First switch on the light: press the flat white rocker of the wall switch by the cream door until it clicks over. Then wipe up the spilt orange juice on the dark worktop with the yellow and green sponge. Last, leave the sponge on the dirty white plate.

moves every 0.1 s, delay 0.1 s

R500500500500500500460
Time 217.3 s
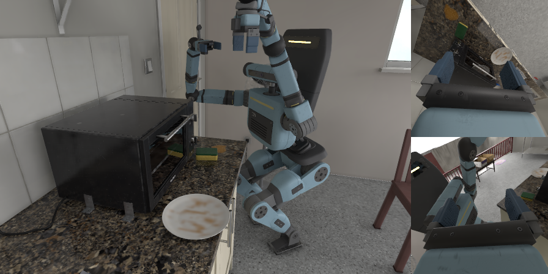C523 R508517622562507422422508438094e473603702 L532513480500600500532500405094e577511558

R498501500500501500460 L501500496499499499500
R496502499501503500460 L502501490497498498500
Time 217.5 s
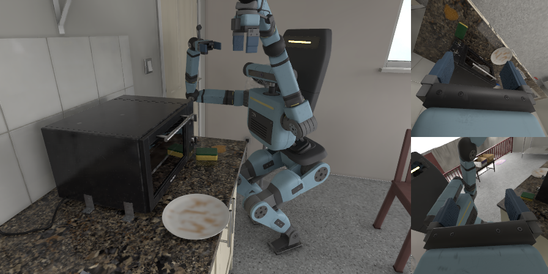C523 R508517622562507422421508439071e473603703 L532513479501600499532499405094e576511557

R491505497502507499460 L504502481495497495500
R485508497503512499460 L507501471492495492500
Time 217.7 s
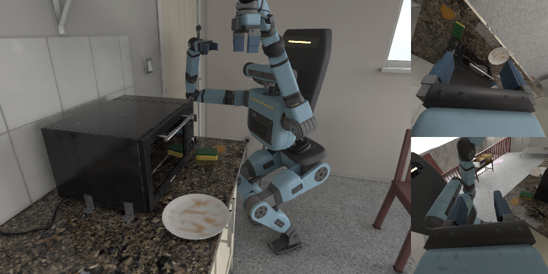C523 R506518621558508419418510443037e473603705 L533513475504600496534494406094e574512555

R480510496504515499462 L509500466490494490500e488506482
R479510496504516499500 L510500467489494488500e488507482
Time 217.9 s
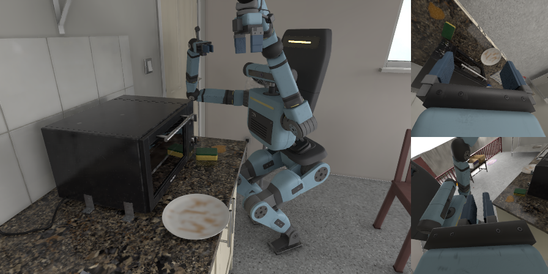C523 R502521620548510413413512453000e474602710 L535513468512599489538485409094e572514551

R479511496504517499500 L511498470489494487500e486509485
R477512496504518499500 L509496474489494486500e484510486
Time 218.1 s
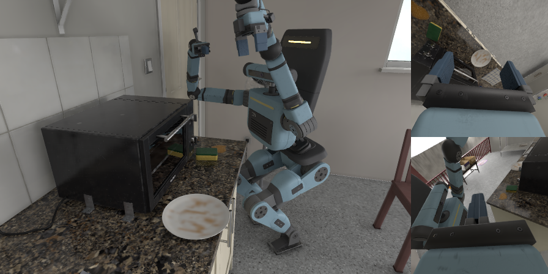C523 R497523619537512408407514465000e475601716 L538513461523596481540474412094e569516547

R477512496505517499500 L507495478489494485500e484510488
R478512496505517499500 L507494481490495485500e484511490
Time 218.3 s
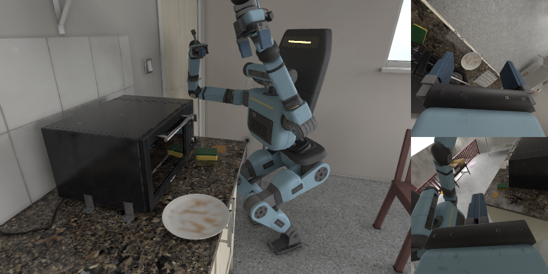C523 R492526618524516404404516478000e477600721 L539512456534591475540462417094e565518545

R478512497504517499500 L507493484491495485500e485512491
R477511498504518499500 L506492487491495485500
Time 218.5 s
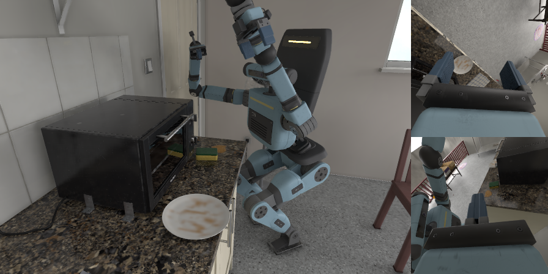C523 R487528617512518402402517492000e479598725 L541510452545584471538452421094e562520542

R477511497504518499500 L503491490492495484500
R478512497504517498500 L503491492493495484500
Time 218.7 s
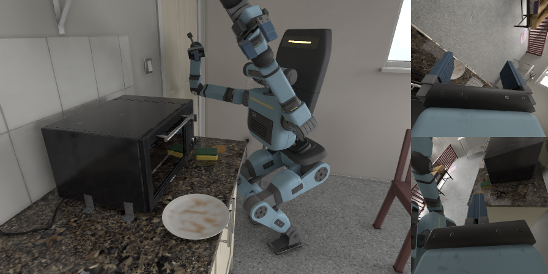C523 R482531617498522402402518506000e480595728 L542508450557576468535442426094e558523540

R477512498505517498500 L502491494493495484500
R477512498505517499500 L501490497493495483500
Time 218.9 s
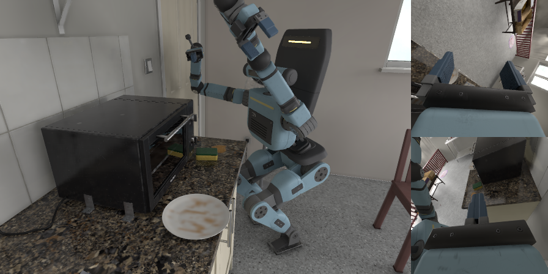C523 R477534616486525404404519519000e481593731 L543506448567567466530435430094e555526538

R477512498504517499500 L499490499494495483500
R476512498504517499500 L498491499495494483500
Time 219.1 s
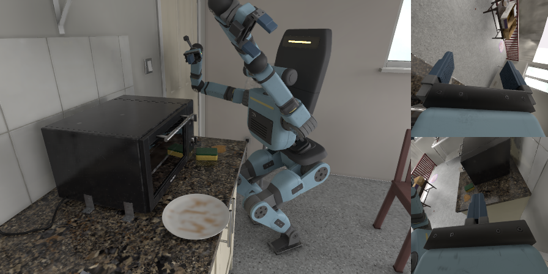C523 R471536615474528408407519532000e482591732 L542504448576556466524428435094e552530537

R476512499505518499500 L498491501495493483500e488513493
R476512499505518499500 L497491502496493484500
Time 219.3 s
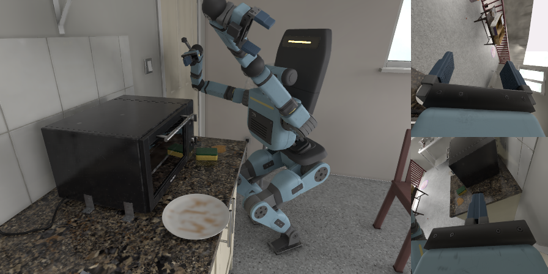C523 R466539615462532413413518545000e483589732 L542502448584544469517423438094e549533536

R477510500504517499500 L497490505496493484500
R477510501504517499500 L496491506496492484500
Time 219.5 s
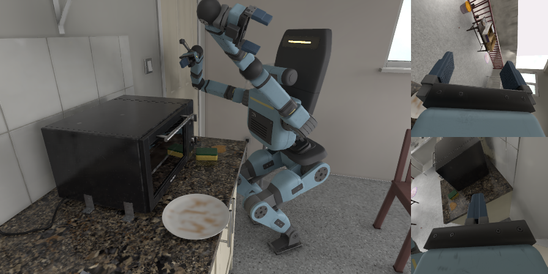C523 R461542615451535420420517557000e483587731 L541499449591532472511420442094e546536534

R477509502504517499500 L495491507497491484500
R477509502504518499500 L496492507497490484500
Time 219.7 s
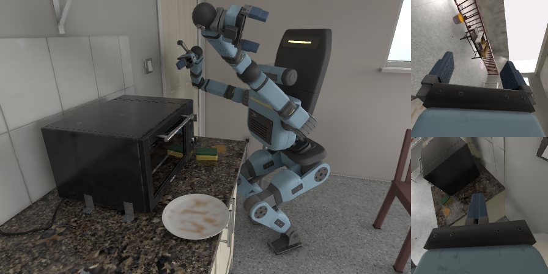C523 R457543615443537426426516565000e483586730 L540498450594523476506418444094e545537534

R478509501505518499500 L496492508498489485500
R478509502505517498500 L495492510498489486500
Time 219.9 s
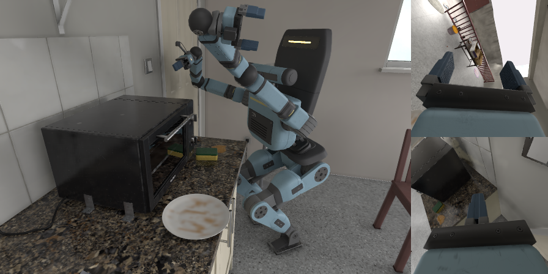C523 R452545616434540436436515575000e482584729 L540496452598511484500416445094e542541532

R478507503504517498500 L495493511498488487500e493511494
R479506504504517499500 L495494513498487487500e492512494
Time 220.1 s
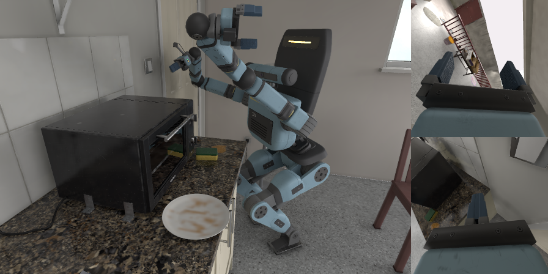C523 R445547616426544449449512585000e481580724 L538494455600498495496416447094e540545530

R479507504505517499500 L497494512498486488500e490518491
R479506504505517499500 L497495513498485489500e488523488
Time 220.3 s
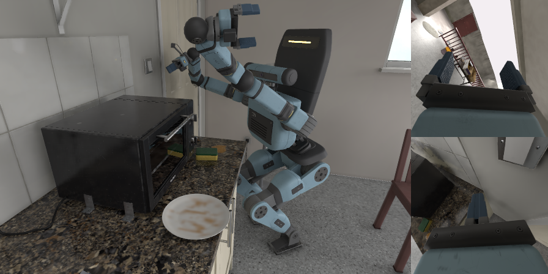C523 R441549617420546461461509592000e481578721 L537492458599489506493415447094e537549528

R479505505504518499500 L497496513498484491500e489524486
R480505506504518499500 L498496515498483492500e490523485
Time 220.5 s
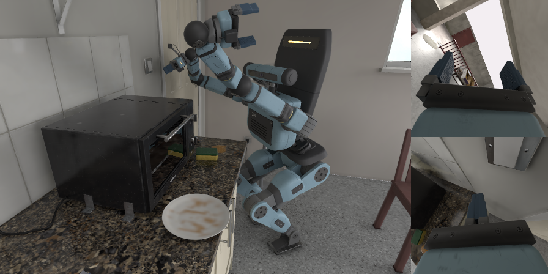C523 R436550618416548474474507596000e481576718 L537491461597482518494415448094e535554525

R482504506504516499500 L499497515498484493500e493519488
R483503505504515499500 L500498514497485494500e495516489
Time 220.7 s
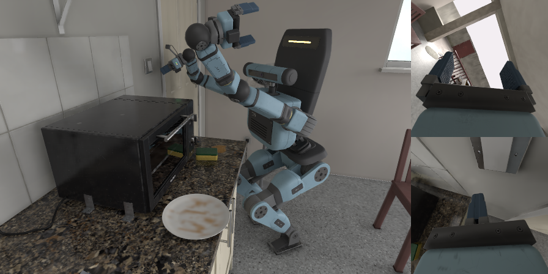C523 R432551619414549486486504599000e480574715 L536491464593477530495414448094e533559522

R486502504503512499500 L500498511497488496500e497513489
R491501502502508499500 L500499507499492498500e498509492
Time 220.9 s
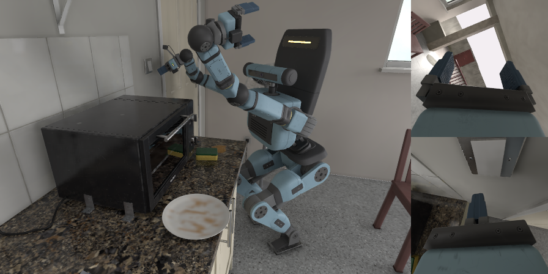C523 R428552620413550496496501600000e480572712 L536490467588475539497413450094e533562520

R495501502501504500500 L500500504499496499500e499506495
R499500501
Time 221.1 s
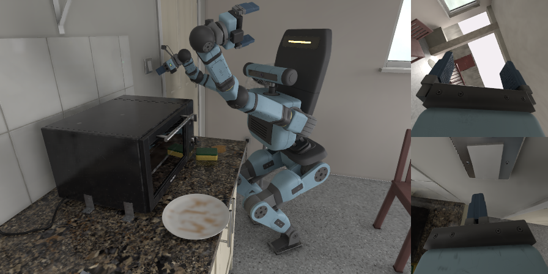C523 R427552621413550499500501600000e480572711 L536490468587474542499413450094e532563519

hold
hold
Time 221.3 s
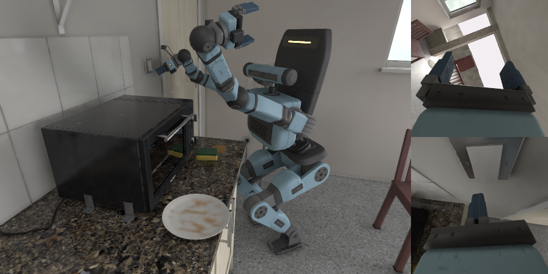C523 R427552621413550500500500600000e480571710 L536490468587474543498413451094e532563519

hold
R498501502
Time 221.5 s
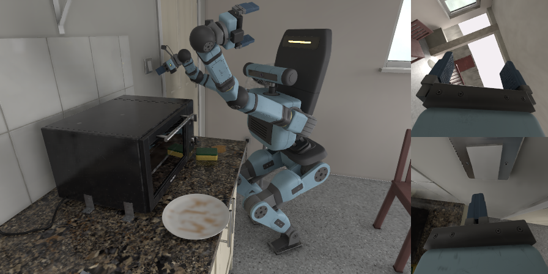C523 R427552621413550500500500600000e480571710 L536490468587474543498413451094e532563519

R495501504
R493501506
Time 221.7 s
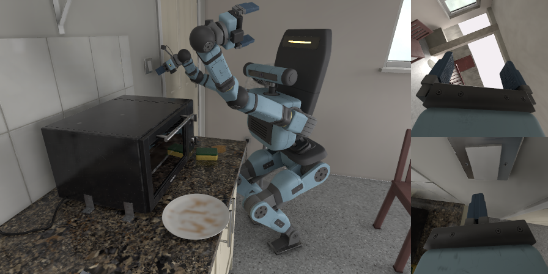C523 R426552622413550499500500600000e480572711 L536490468587474543498413451094e532563519

R493500506
R493500506
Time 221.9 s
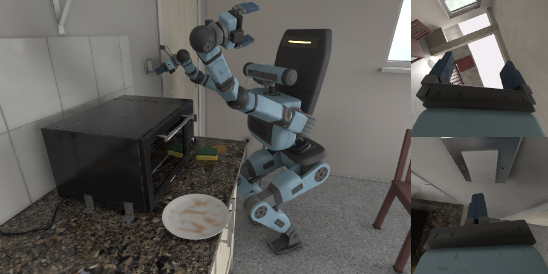C523 R424552623413550500500500600000e480572712 L536490468587474543498413451094e532563519

R492500505
R491501505
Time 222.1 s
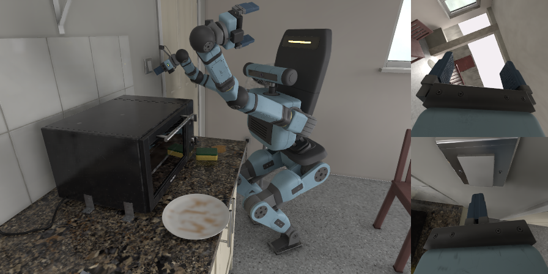C523 R423552624413550499500500600000e480573713 L536490468587474543498413451094e532563519

R491501504
R491500503
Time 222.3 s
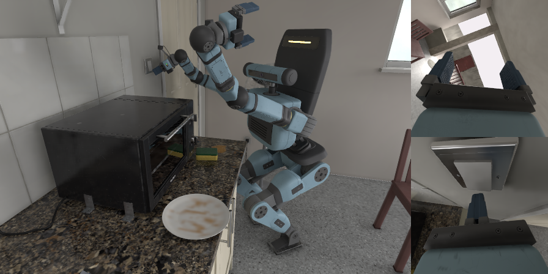C523 R421552625413550499500500600000e480573713 L536490468587474543498413451094e532563519

R492500502
R492500502
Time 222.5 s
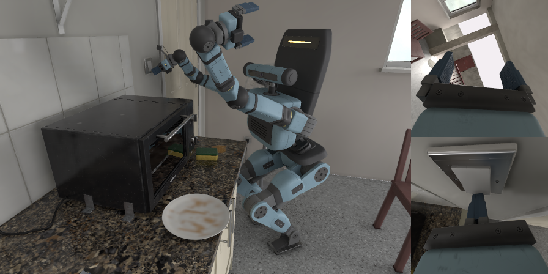C523 R420552625413550499500500600000e480573713 L537490468587474543498413451094e532563519

R490500503
hold
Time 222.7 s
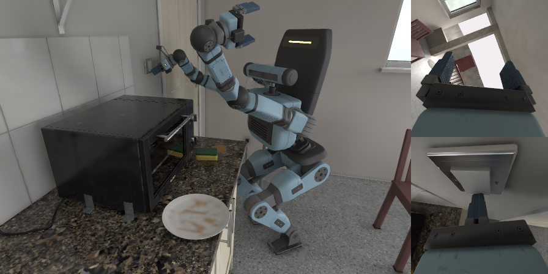C523 R419552626413550499500500600000e480574713 L537490468587474543499413451094e532563519

hold
hold
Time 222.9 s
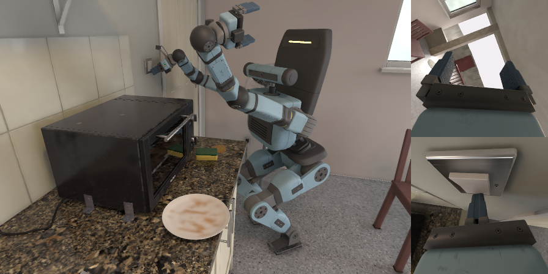C523 R419552626413550499499500600000e480574713 L537490468587474543499413451094e532563519

R499500500 L499501502500497500500
R506500499 L500501505499494500500e499507494
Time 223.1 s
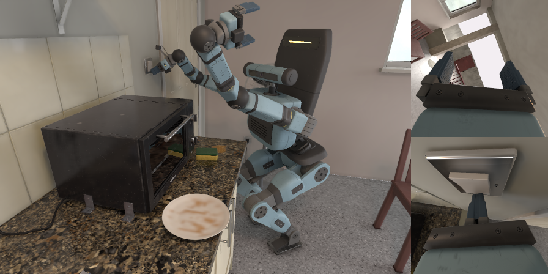C523 R419552626413550499500500600000e480574713 L537490468586475544499413451094e532563519

R520500496 L501501509498491499500e497516486
R534499494500500500540 L502501513497487499500e499521482
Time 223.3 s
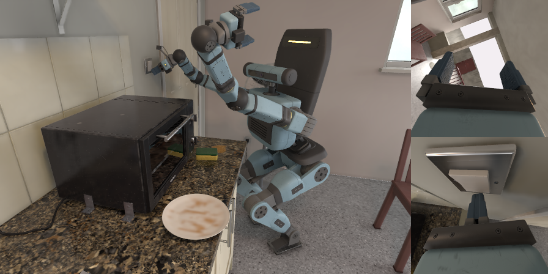C523 R421552625413550500500500600000e480573713 L537490470584475548501412452094e532564518

R542499497500500500540e505492506 L502503515496484500500e501522477
R546500501500500500540 L501505516494483500500e503523474
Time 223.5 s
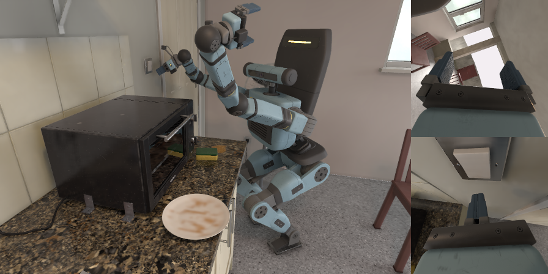C523 R432552624413550499500501600021e481571715 L537491474576476561508411455094e532571511

R547500506500500500540 L500507517493483501500e506524471
R546500509501500499540e512483516 L500509516493483502500e509524469
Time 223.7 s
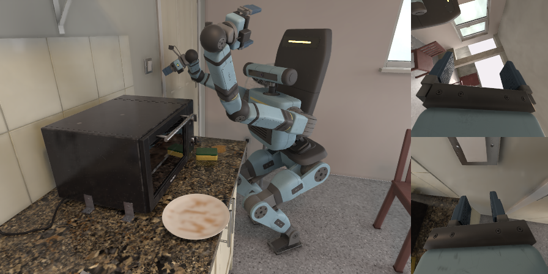C523 R442552625413549499499501600060e482570717 L537492478568480571514409462094e533577505

R542500510501500499534e519473519 L499511515493483502500e512524467
R537499510e520473518 L500513515492484503500e516523466
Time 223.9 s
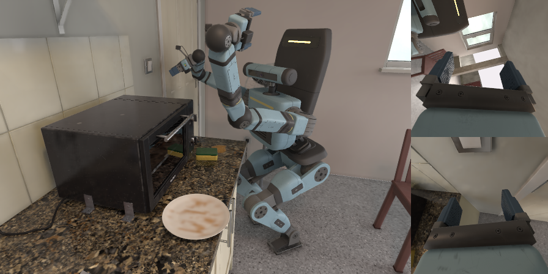C523 R452552628413550499499500600094e486564722 L537495481558486580520407469094e536582498

R526500508e515481513 L499517514491484503500e519522464
R515501504e509488507 L497520512490484503500e523521464
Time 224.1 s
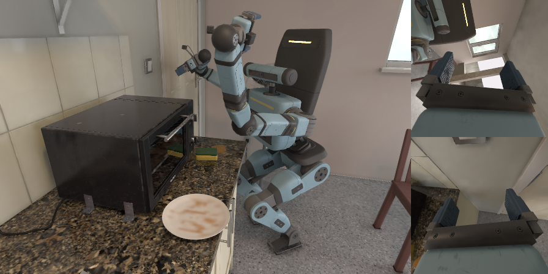C523 R457552629413549499499500600094e488561724 L537497484551491586524406476094e538584494

R506501501e505494503 L496523510490485504500e527520463
L497526509489486504500e530519464
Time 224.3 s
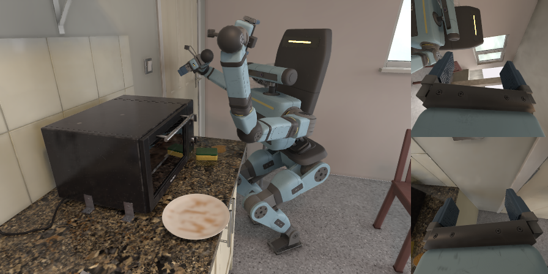C523 R460552630413550500499500600094e491558726 L536503487538501593530405489094e546592482

L497530508488487503500e535518463
L496533506487487503500e538517465
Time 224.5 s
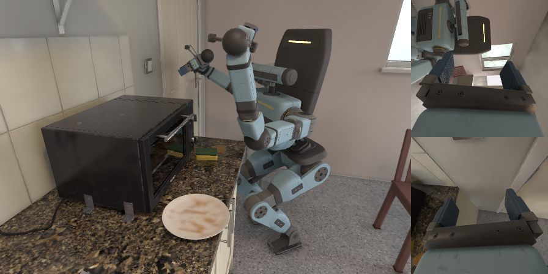C523 R460552630413550500499500600094e491558726 L535510489529511595532405501094e553596474

R500500500 L496537504487488503500e539516468
L497541503486489503500e541515470
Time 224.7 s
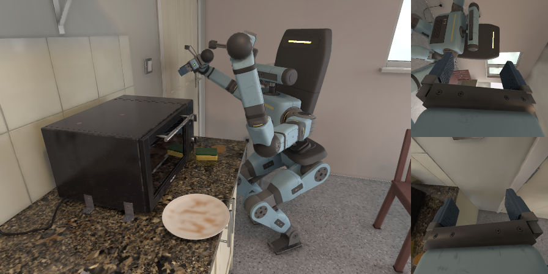C523 R460552630413550500499500600094e491558726 L534518490519521596534407513094e562599467

L498545501485489503500e543514472
L498547500484489502500e542514476
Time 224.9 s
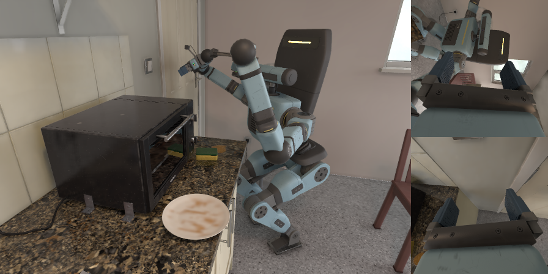C523 R460552630413550500499500600094e491558726 L533526491513529595534409523094e567601464

L498550499484490501500e541514479
L498553498484492501500e540515483
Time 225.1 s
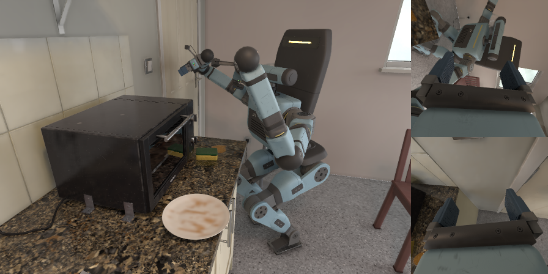C523 R460552630413550500499500600094e491558726 L533540491504543590532414540094e581606456

L498554498483492501500e547509483
L498554499483492501500e551501484
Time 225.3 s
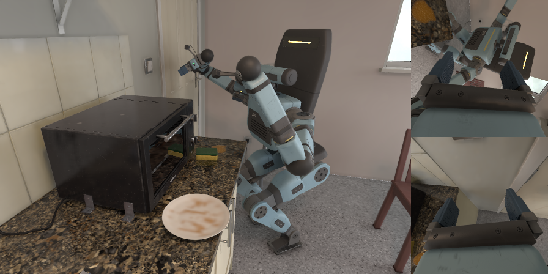C523 R459552630413550500499500600094e491558726 L532552490498554584530420552094e591609453

L498553499483492500500e542503489
L495552499483492500486e529509494
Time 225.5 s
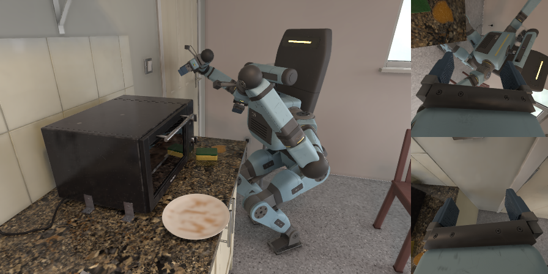C523 R460552630413550500499500600094e491558726 L532561490495562578527426561094e597609451

L492550500484493501500e523508496
R500500500 L491546502484493502500
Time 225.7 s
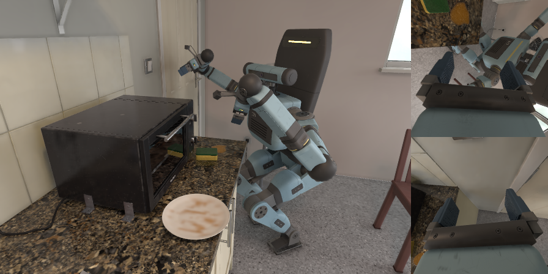C523 R459552630413550500499500600094e491558726 L530576490490574567523437574080e606611449

L490541503484492503500
L487538503484492504500
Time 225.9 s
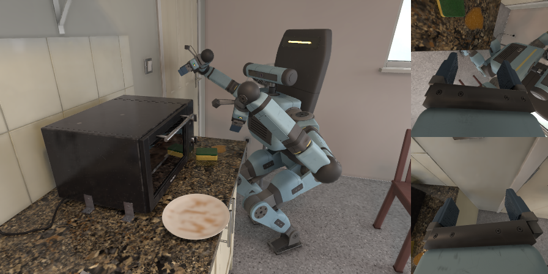C523 R460552630413550500499500600094e491558726 L528585491484581556519447582080e610613449

L485534503484492506500
L483530504485492508500
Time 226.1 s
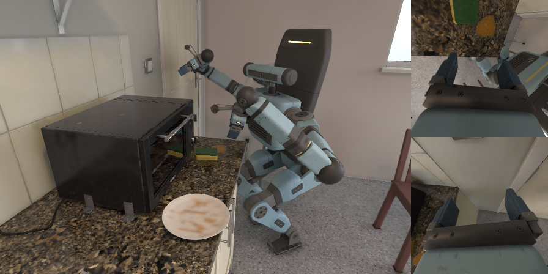C523 R460552630413550500499500600094e491558726 L525593492478587544516458589080e611614449

L482526505486492509500
L481522505487493510500
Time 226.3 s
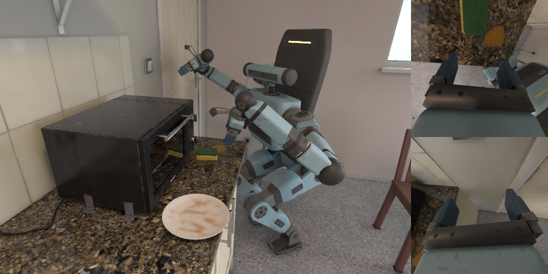C523 R460552630413550500499500600094e491558726 L521599493469589533513469594080e612615449

L481517506488493512500
L481513507489494513500
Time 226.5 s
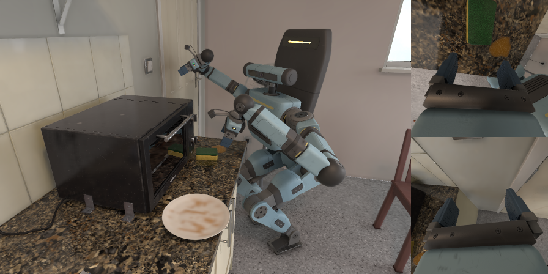C523 R460552630413550500499500600094e491558726 L516603494460589522510480597080e612616449

L481510508490495514500
L481507508491495515500
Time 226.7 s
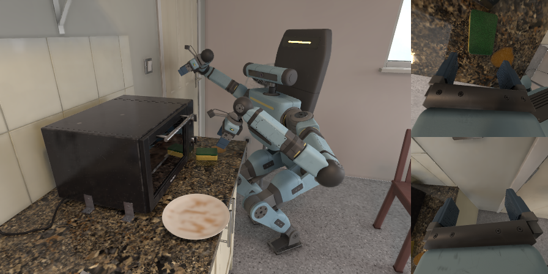C523 R460552630413550500499500600094e491558726 L513605495453587516508487599080e612616449

L484503509493495515500
L487501509495496514500
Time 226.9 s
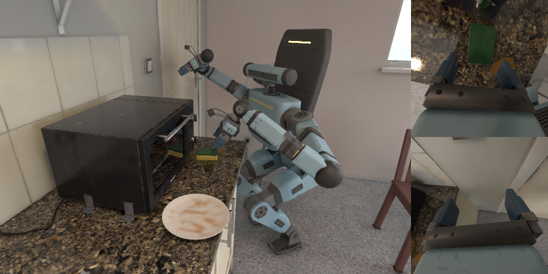C523 R460552630413550500499500600094e491558726 L508606498440580506505495600080e611618449

L491500506496498510500
L494499504498499506500
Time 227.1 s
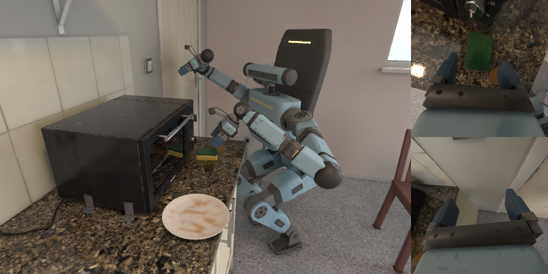C523 R460552630413550500499500600094e491558726 L506607499435576503503498600080e611618449

L497499502499500503500
hold
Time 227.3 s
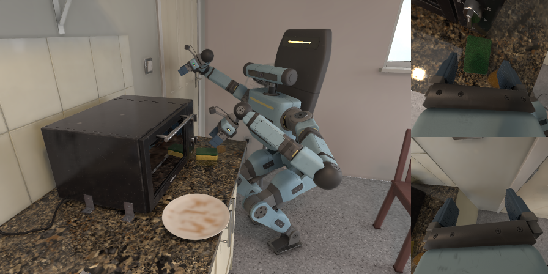C523 R460552630413550500499500600094e491558726 L505606500432573502503500600080e610619450

hold
L497505500
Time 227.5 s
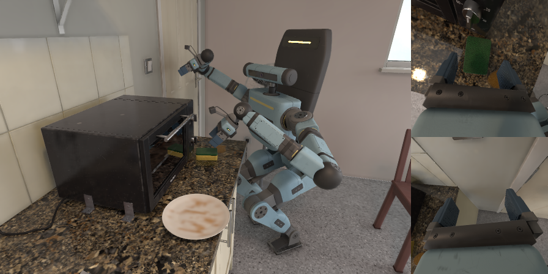C523 R460552630413550500499500600094e491558726 L505606500432573502503500600080e610619450

L493510501
L490517501
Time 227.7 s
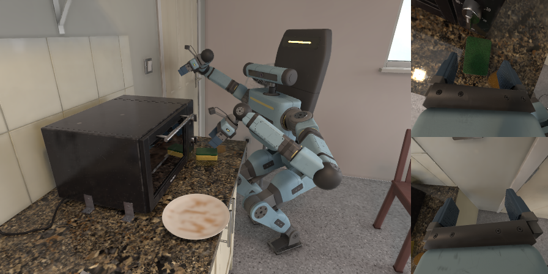C523 R460552630413550500499500600094e491558726 L504608500432573502503500600080e610619450

L489521500
L491521500
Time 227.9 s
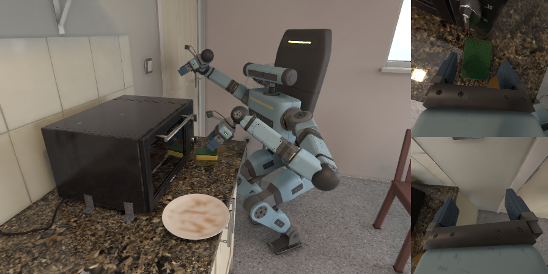C523 R460552630413550500499500600094e491558726 L501613500432573502503500600080e609622450

L493519501
L495516501
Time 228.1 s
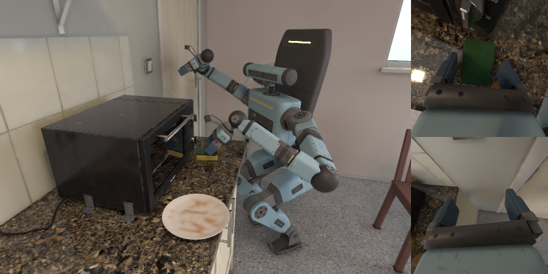C523 R460552630413550500499500600094e491558726 L500617500432573502503500600080e609623450

L497513500
L499507500
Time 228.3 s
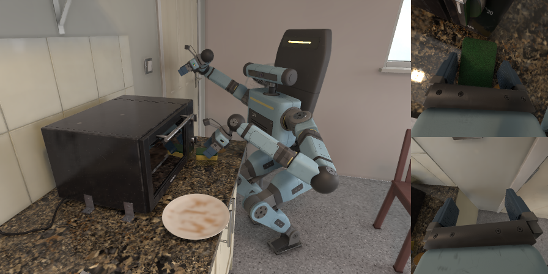C523 R460552630413550500499500600094e491558726 L499620500432573502503500600080e609625450

hold
hold
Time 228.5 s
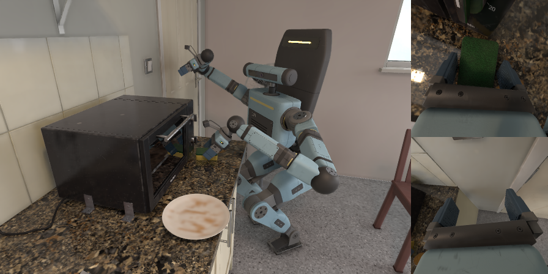C523 R460552630413550500499500600094e491558726 L499621500432573502503500600080e609625450

L500500500500499500466
hold
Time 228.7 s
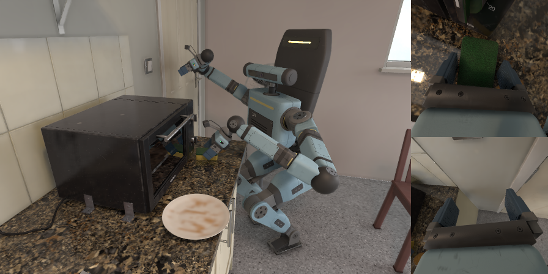C523 R460552630413550500499500600094e491558726 L499621500432573502502500600080e609625451

hold
hold
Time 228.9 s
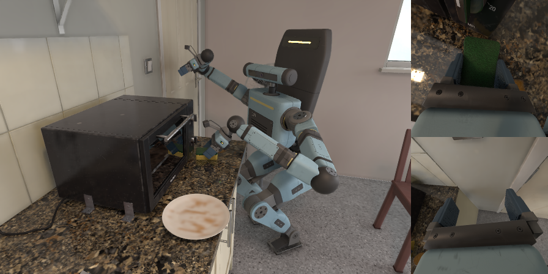C523 R460552630413550500499500600094e491558726 L499621500432573501502500600049e609625451

hold
hold
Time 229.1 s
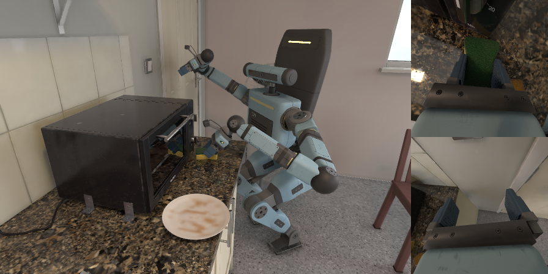C523 R460552630413550500499500600094e491558726 L499621500432573501502500600048e609625451

L501496500500499500500
L502491501500498500500
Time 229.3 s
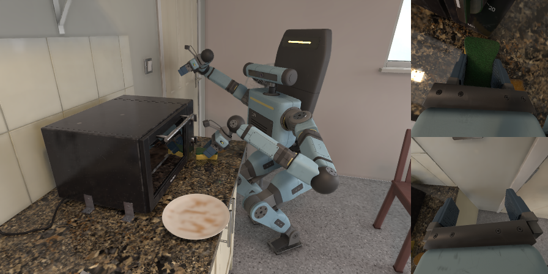C523 R460552630413550500499500600094e491558726 L499620500432573501502500600048e609624450

L505484505500495500500
L509480510500492500500
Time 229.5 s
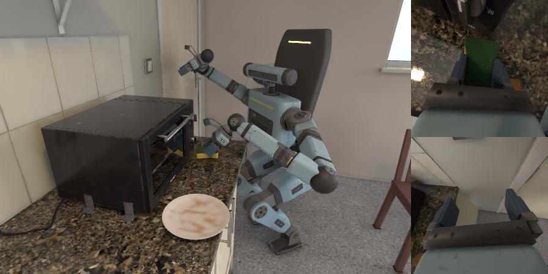C523 R460552630413550500499500600094e491558726 L500617501432573499498500600048e608624451

L515485517500490500500
L519494522500489500500
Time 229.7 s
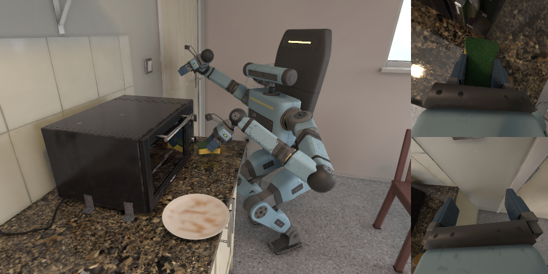C523 R460552630413550500499500600094e491558726 L503613505432573494490500600048e605623451

L520502523500490500500e492496501
L519505522500492500500e491498502
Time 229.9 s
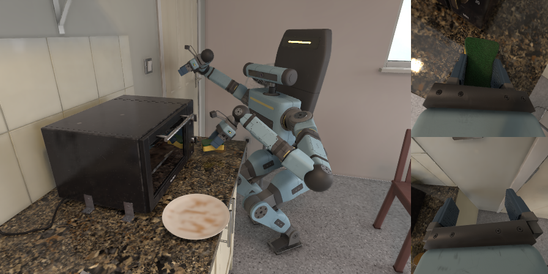C523 R460552630413550500499500600094e491558726 L508613510433573488482500598048e603622451

L515505517500494499500e492501501
L509504510500497499500
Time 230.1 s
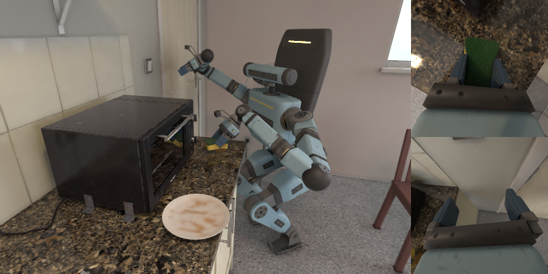C523 R460552630413550500499500600094e491558726 L511614513433573485479500598048e602622451

L504502504500499500500
L501501501
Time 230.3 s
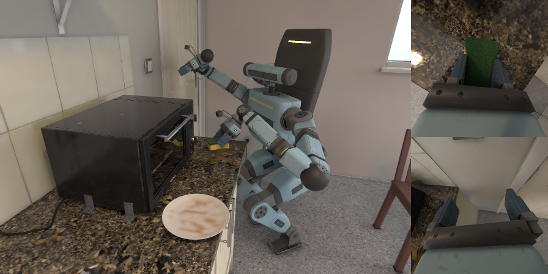C523 R460552630413550500499500600094e491558726 L512615515434573484477500597048e601622452

hold
hold
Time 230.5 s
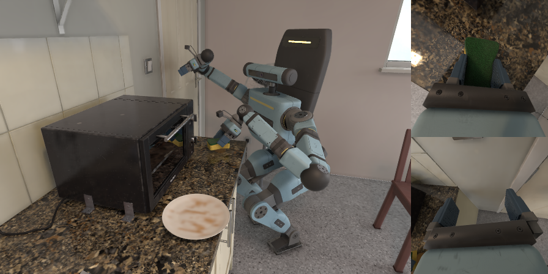C523 R460552630413550500499500600094e491558726 L512615515434573484477500597048e601622452

L500506500
L500512500
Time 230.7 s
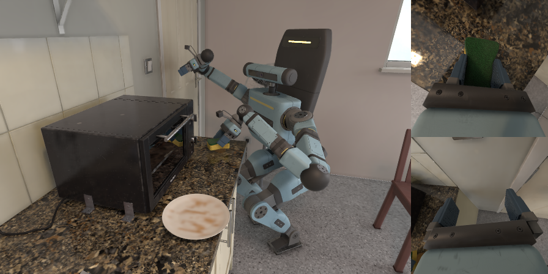C523 R460552630413550500499500600094e491558726 L512616515434573484477500597048e601623452

L501516498
L503516495
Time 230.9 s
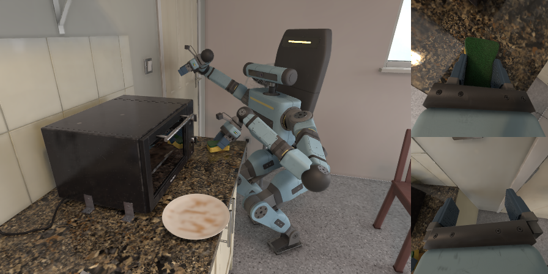C523 R460552630413550500499500600094e491558726 L512620515434573484477500597048e603624451

L509510490
L515504488
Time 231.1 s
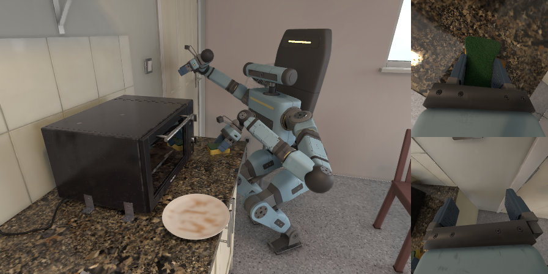C523 R460552630413550500499500600094e491558726 L513621514433573484477500597048e605624451

L517503497
L515502510
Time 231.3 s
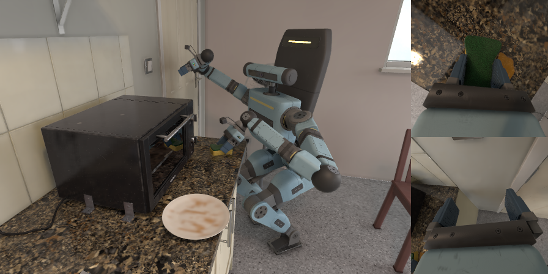C523 R460552630413550500499500600094e491558726 L518622512433573484477500597048e612622450

L508502521
L500502527
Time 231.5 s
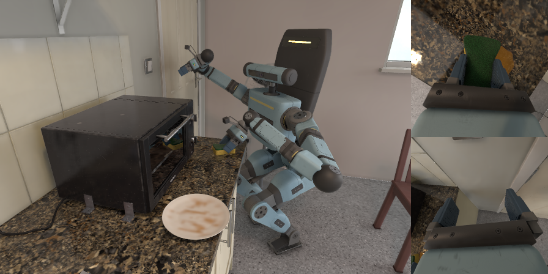C523 R460552630413550500499500600094e491558726 L520622516433573484477500597048e609623450

L495502528
L493502528
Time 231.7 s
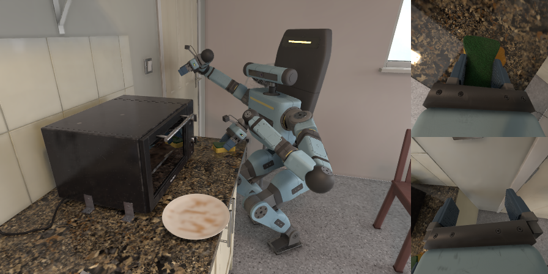C523 R460552630413550500499500600094e491558726 L519622522433573484476500597048e601625452

L489501526
L485502521
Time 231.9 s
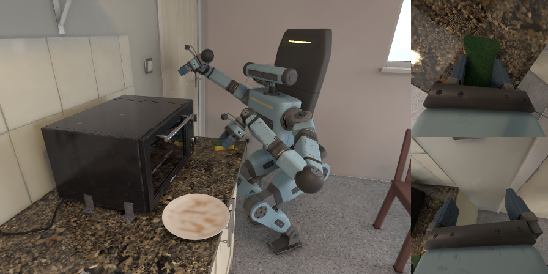C523 R460552630413550500499500600094e491558726 L517622526433573484477500597048e597626453

L482502507
L482502493e498498501
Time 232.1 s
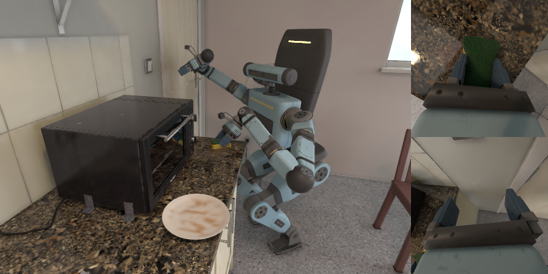C523 R460552630413550500499500600094e491558726 L513622529434573484477500597048e588628456

L489502482
L497502475
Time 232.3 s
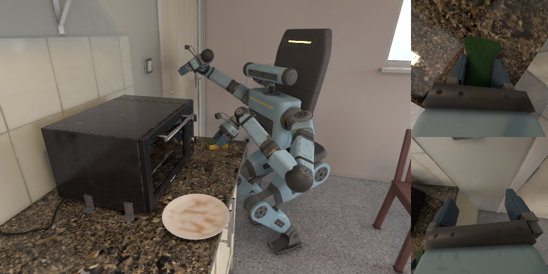C523 R460552630413550500499500600094e491558726 L510622526434573484477500597048e590627455

L503502472
L506502471
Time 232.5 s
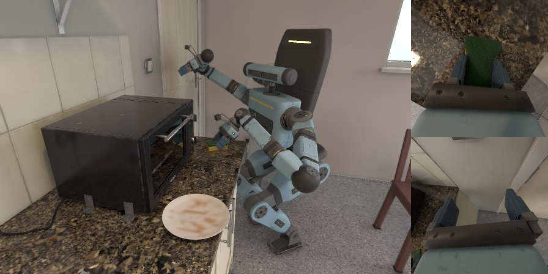C523 R460552630413550500499500600094e491558726 L511622520433573484477500597048e597626453

L509502473
L511502477
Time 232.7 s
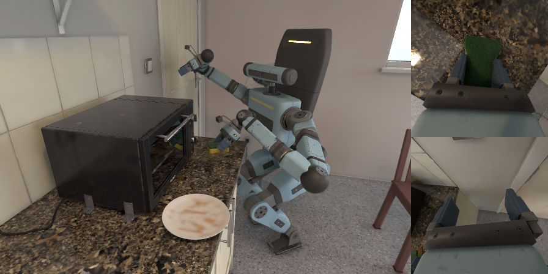C523 R460552630413550500499500600094e491558726 L513622515433573484477500597048e605624451

L512502485
L512502493
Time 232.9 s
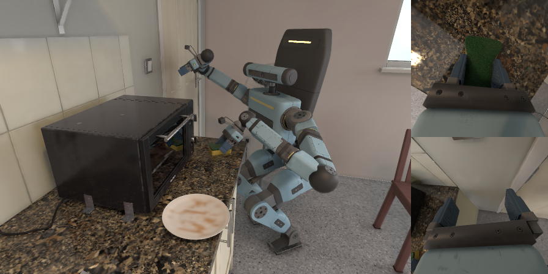C523 R460552630413550500499500600094e491558726 L516622511433573484477500597048e611623450

L508502497
hold
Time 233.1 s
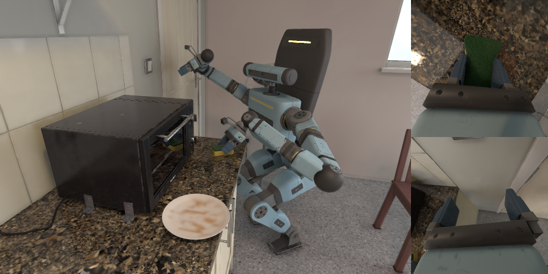C523 R460552630413550500499500600094e491558726 L517622511433573484477500597048e613622450

hold
hold
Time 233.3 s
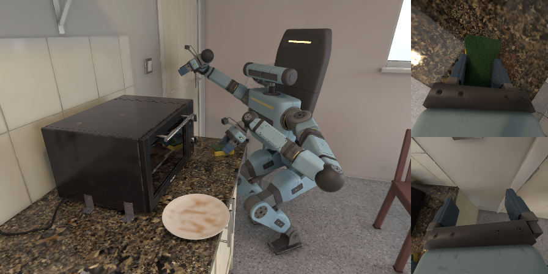C523 R460552630413550500499500600094e491558726 L518622511433573484477500597048e614622450

L500497495500499499500
L498491489
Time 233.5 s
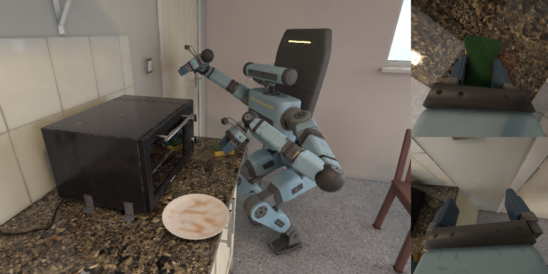C523 R460552630413550500499500600094e491558726 L518622511433573484477500597048e614622450

L495482480500498500500
L493475471500496500500
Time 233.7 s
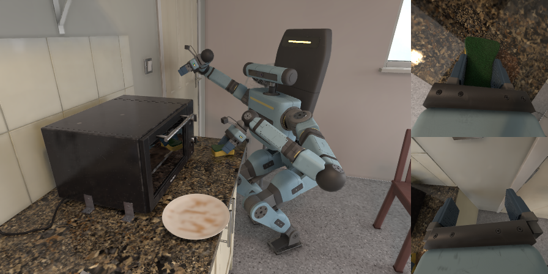C523 R460552630413550500499500600094e491558726 L517618506434573483475500597048e615620449

L491478462500495500500
L489484455500496500500
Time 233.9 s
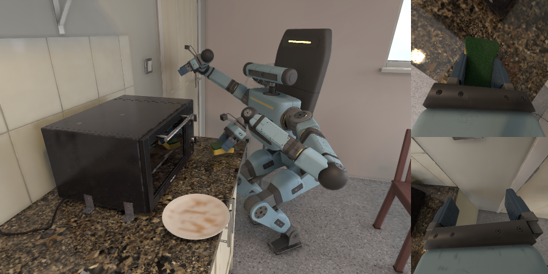C523 R460552630413550500499500600094e491558726 L515613500434573481472500596048e615619449

L488491450500496500500
L487496449500495500500
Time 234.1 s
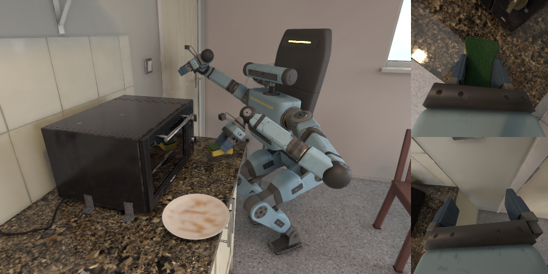C523 R460552630413550500499500600094e491558726 L513610489435573479469500595048e618618449

L487499450499495500500
L488500450499496500500
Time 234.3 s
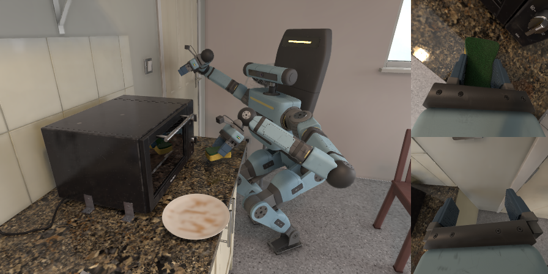C523 R460552630413550500499500600094e491558726 L509610475437574476465500594048e622617449

L488500449500496501500e506496500
L488500449500495501500e501497500
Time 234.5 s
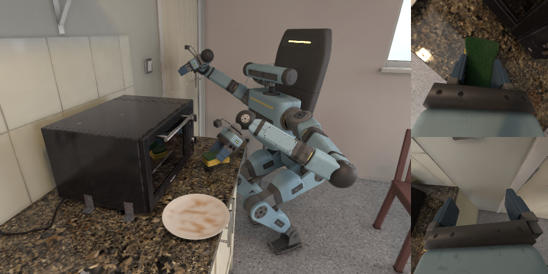C523 R460552630413550500499500600094e491558726 L507610464437573475462500593048e624616449

L488500450500495500500e497500500
L487500450500495500500e493501500
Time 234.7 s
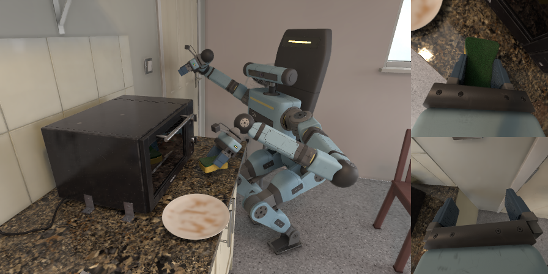C523 R460552630413550500499500600094e491558726 L504610452438574472459500591048e623616449

L487500450499495500500
L487501450499496500500
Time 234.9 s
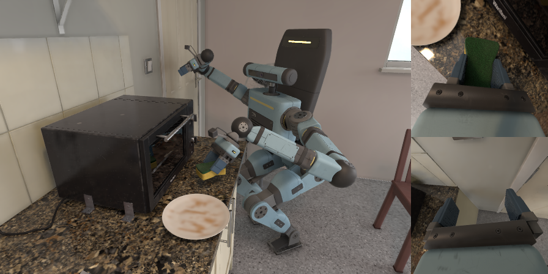C523 R460552630413550500499500600094e491558726 L501610441439574470455500590048e621617449

L487503450500496500500
L487503450500495501500
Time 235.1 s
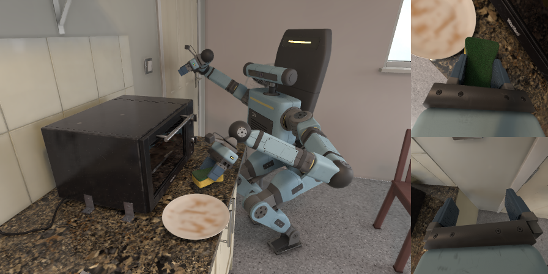C523 R460552630413550500499500600094e491558726 L499611429440574469453500588048e618617449

L487503450499495501500
L488504450499496500500
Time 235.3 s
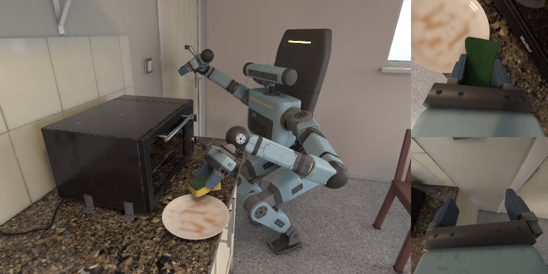C523 R460552630413550500499500600094e491558726 L496611418441573466450500586048e613618449

L488504454499496500500
L489504459499496500500
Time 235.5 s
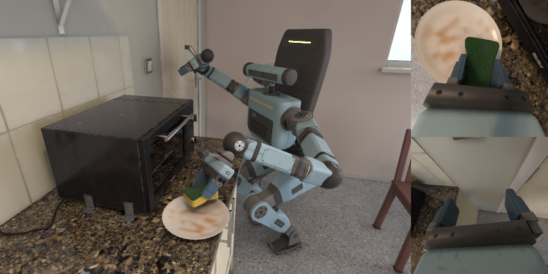C523 R460552630413550500499500600094e491558726 L494612407442573464447500585048e608618450

L492503471500497500500
L495501483
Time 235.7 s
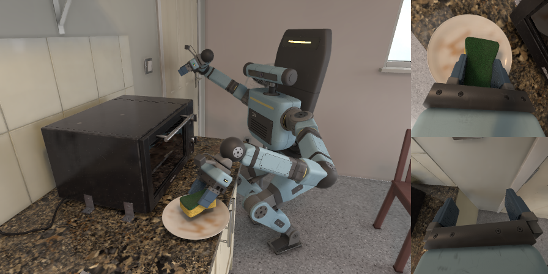C523 R460552630413550500499500600094e491558726 L492613400443574463445500584048e604618450

L497500493499499501500
hold
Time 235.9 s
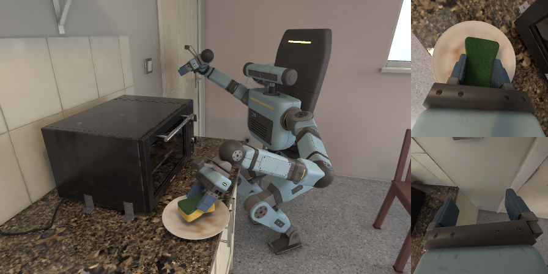C523 R460552630413550500499500600094e491558726 L491613398443573463445500583048e603618450

hold
hold
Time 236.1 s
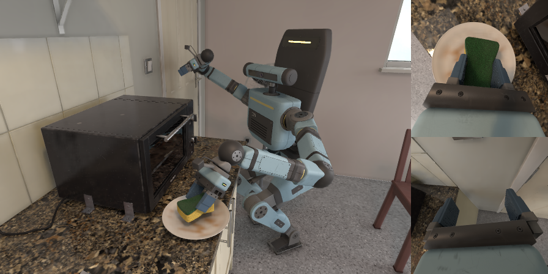C523 R460552630413550500499500600094e491558726 L491613398443573462445500583048e603618450

L500503500
L500506500
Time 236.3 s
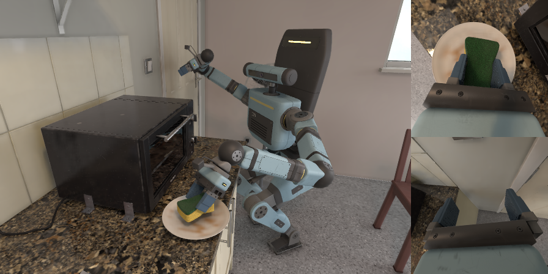C523 R460552630413550500499500600094e491558726 L491613398443573462445500583048e603618450

L500510500
L500511500
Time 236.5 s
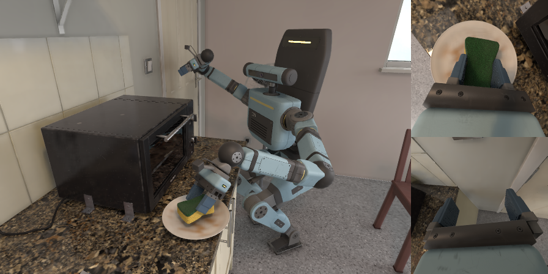C523 R460552630413550500499500600094e491558726 L491615398443573462445500583048e604619450

L500510500
L500508500
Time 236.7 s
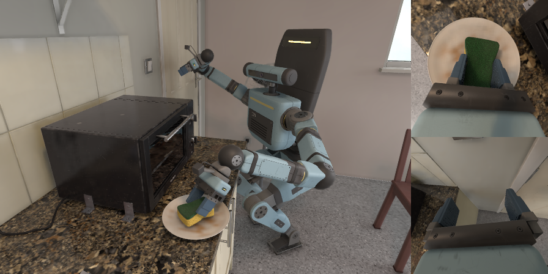C523 R460552630413550500499500600094e491558726 L491617398443573462445500583048e604619450

hold
hold
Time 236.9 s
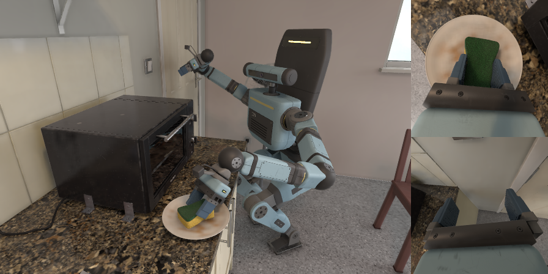C523 R460552630413550500499500600094e491558726 L491619398443573462445500583048e605620450

hold
L500501500500500500540
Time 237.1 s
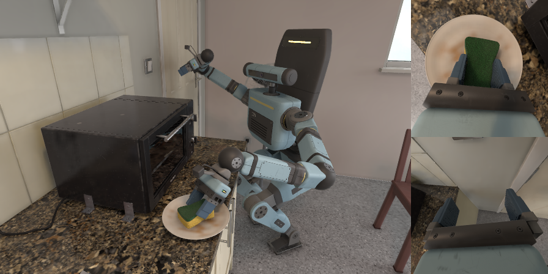C523 R460552630413550500499500600094e491558726 L491619398443573462445500583048e605620450

hold
hold
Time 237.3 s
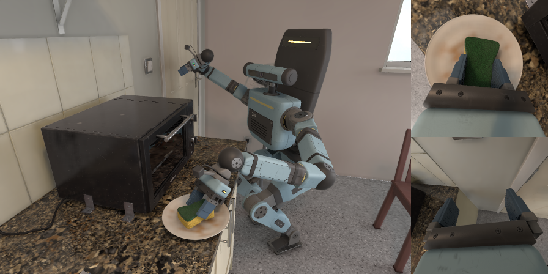C523 R460552630413550500499500600094e491558726 L491619398443573462445500583058e605620450

hold
hold
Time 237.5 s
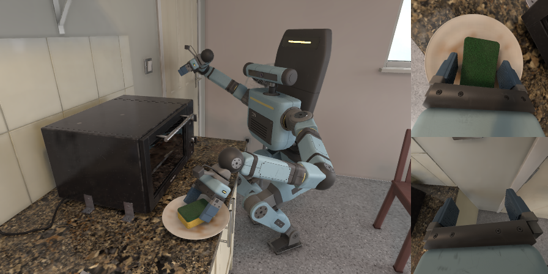C523 R460552630413550500499500600094e491558726 L491619398443573462445500583088e605620450

hold
L500499500
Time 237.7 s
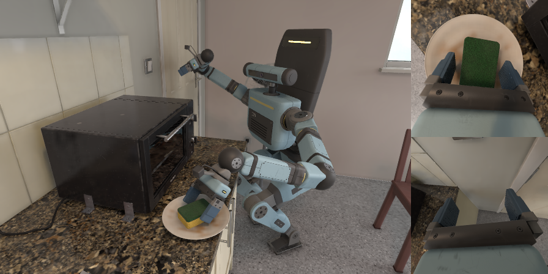C523 R460552630413550500499500600094e491558726 L491619398443573462445500583088e605620450

L502494501
L504488503
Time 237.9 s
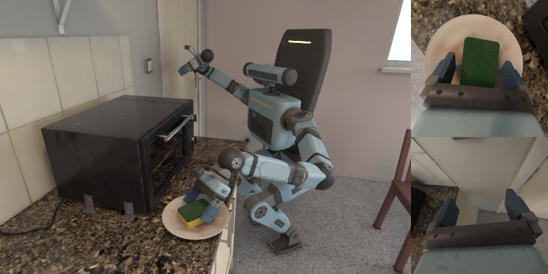C523 R460552630413550500499500600094e491558726 L492618398443573462445500583088e605620450

L510478507
L517470510
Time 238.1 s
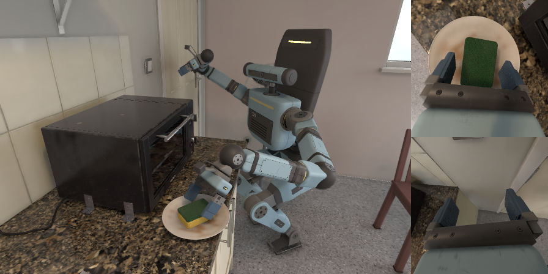C523 R460552630413550500499500600094e491558726 L493615399443573462445500583088e606619450

L525465512
L529465515
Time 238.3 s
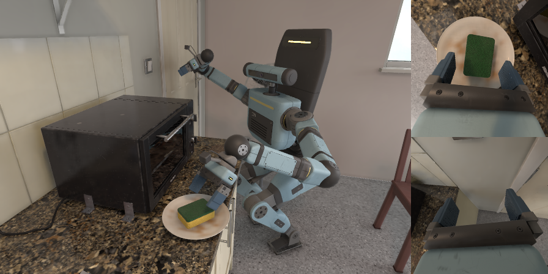C523 R460552630413550500499500600094e491558726 L499606403443573462445500583088e611616449

L533467515
L534469516
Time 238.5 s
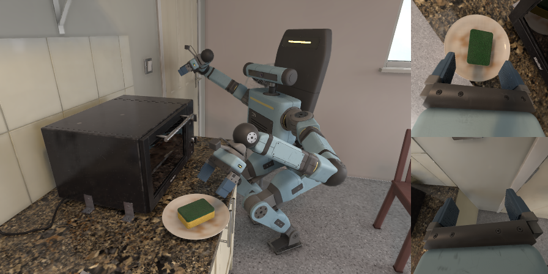C523 R460552630413550500499500600094e491558726 L506598406443573462445500583088e616614449

L532472515
L528476513
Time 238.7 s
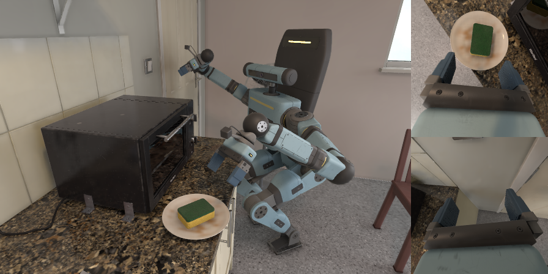C523 R460552630413550500499500600094e491558726 L513592410443573462445500583088e622612448

L520483509
L512490506
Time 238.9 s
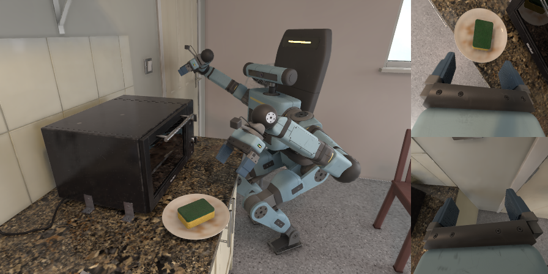C523 R460552630413550500499500600094e491558726 L517588412443573462445500583088e624611448

L505496502
L501499500
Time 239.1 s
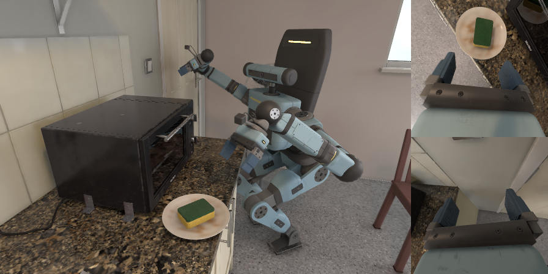C523 R460552630413550500499500600094e491558726 L520587413443573462445500583088e626610448

hold
hold
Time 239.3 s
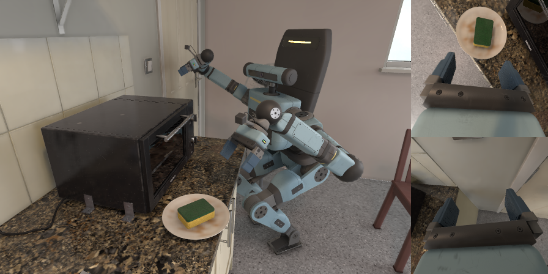C523 R460552630413550500499500600094e491558726 L520587413443573462445500583088e626610448

hold
hold
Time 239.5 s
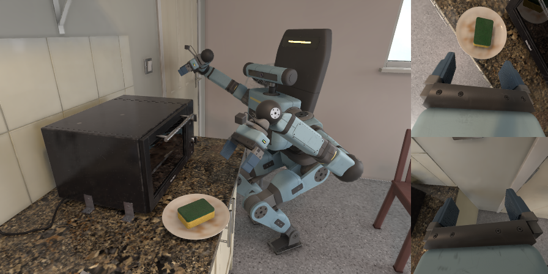C523 R460552630413550500499500600094e491558726 L520587413443573462445500583088e626610448

hold
hold
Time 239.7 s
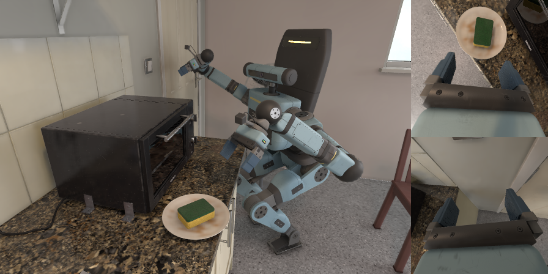C523 R460552630413550500499500600094e491558726 L520587413443573462445500583088e626610448

hold
hold
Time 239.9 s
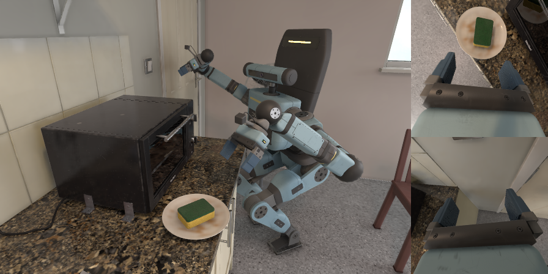C523 R460552630413550500499500600094e491558726 L520587413443573462445500583088e626610448

hold
hold
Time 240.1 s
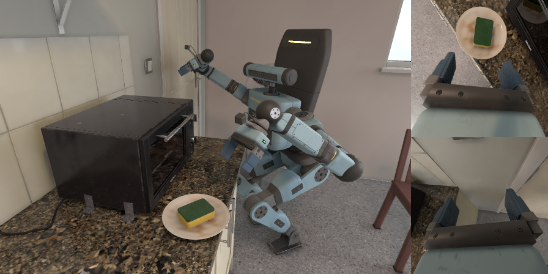C523 R460552630413550500499500600094e491558726 L520587413443573462445500583088e626610448

hold
hold
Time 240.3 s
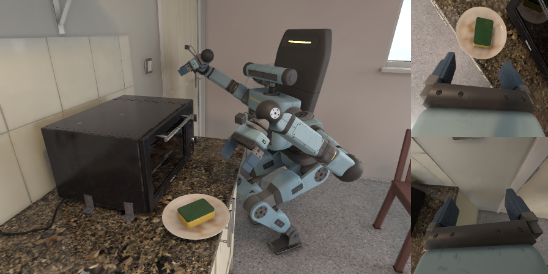C523 R460552630413550500499500600094e491558726 L520587413443573462445500583088e626610448

hold
hold
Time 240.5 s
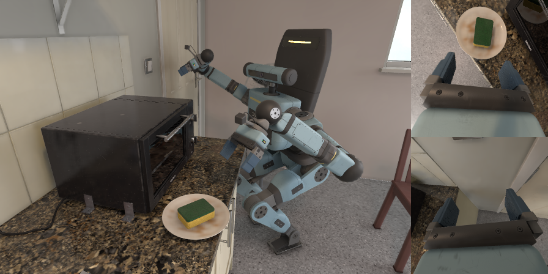C523 R460552630413550500499500600094e491558726 L520587413443573462445500583088e626610448

done
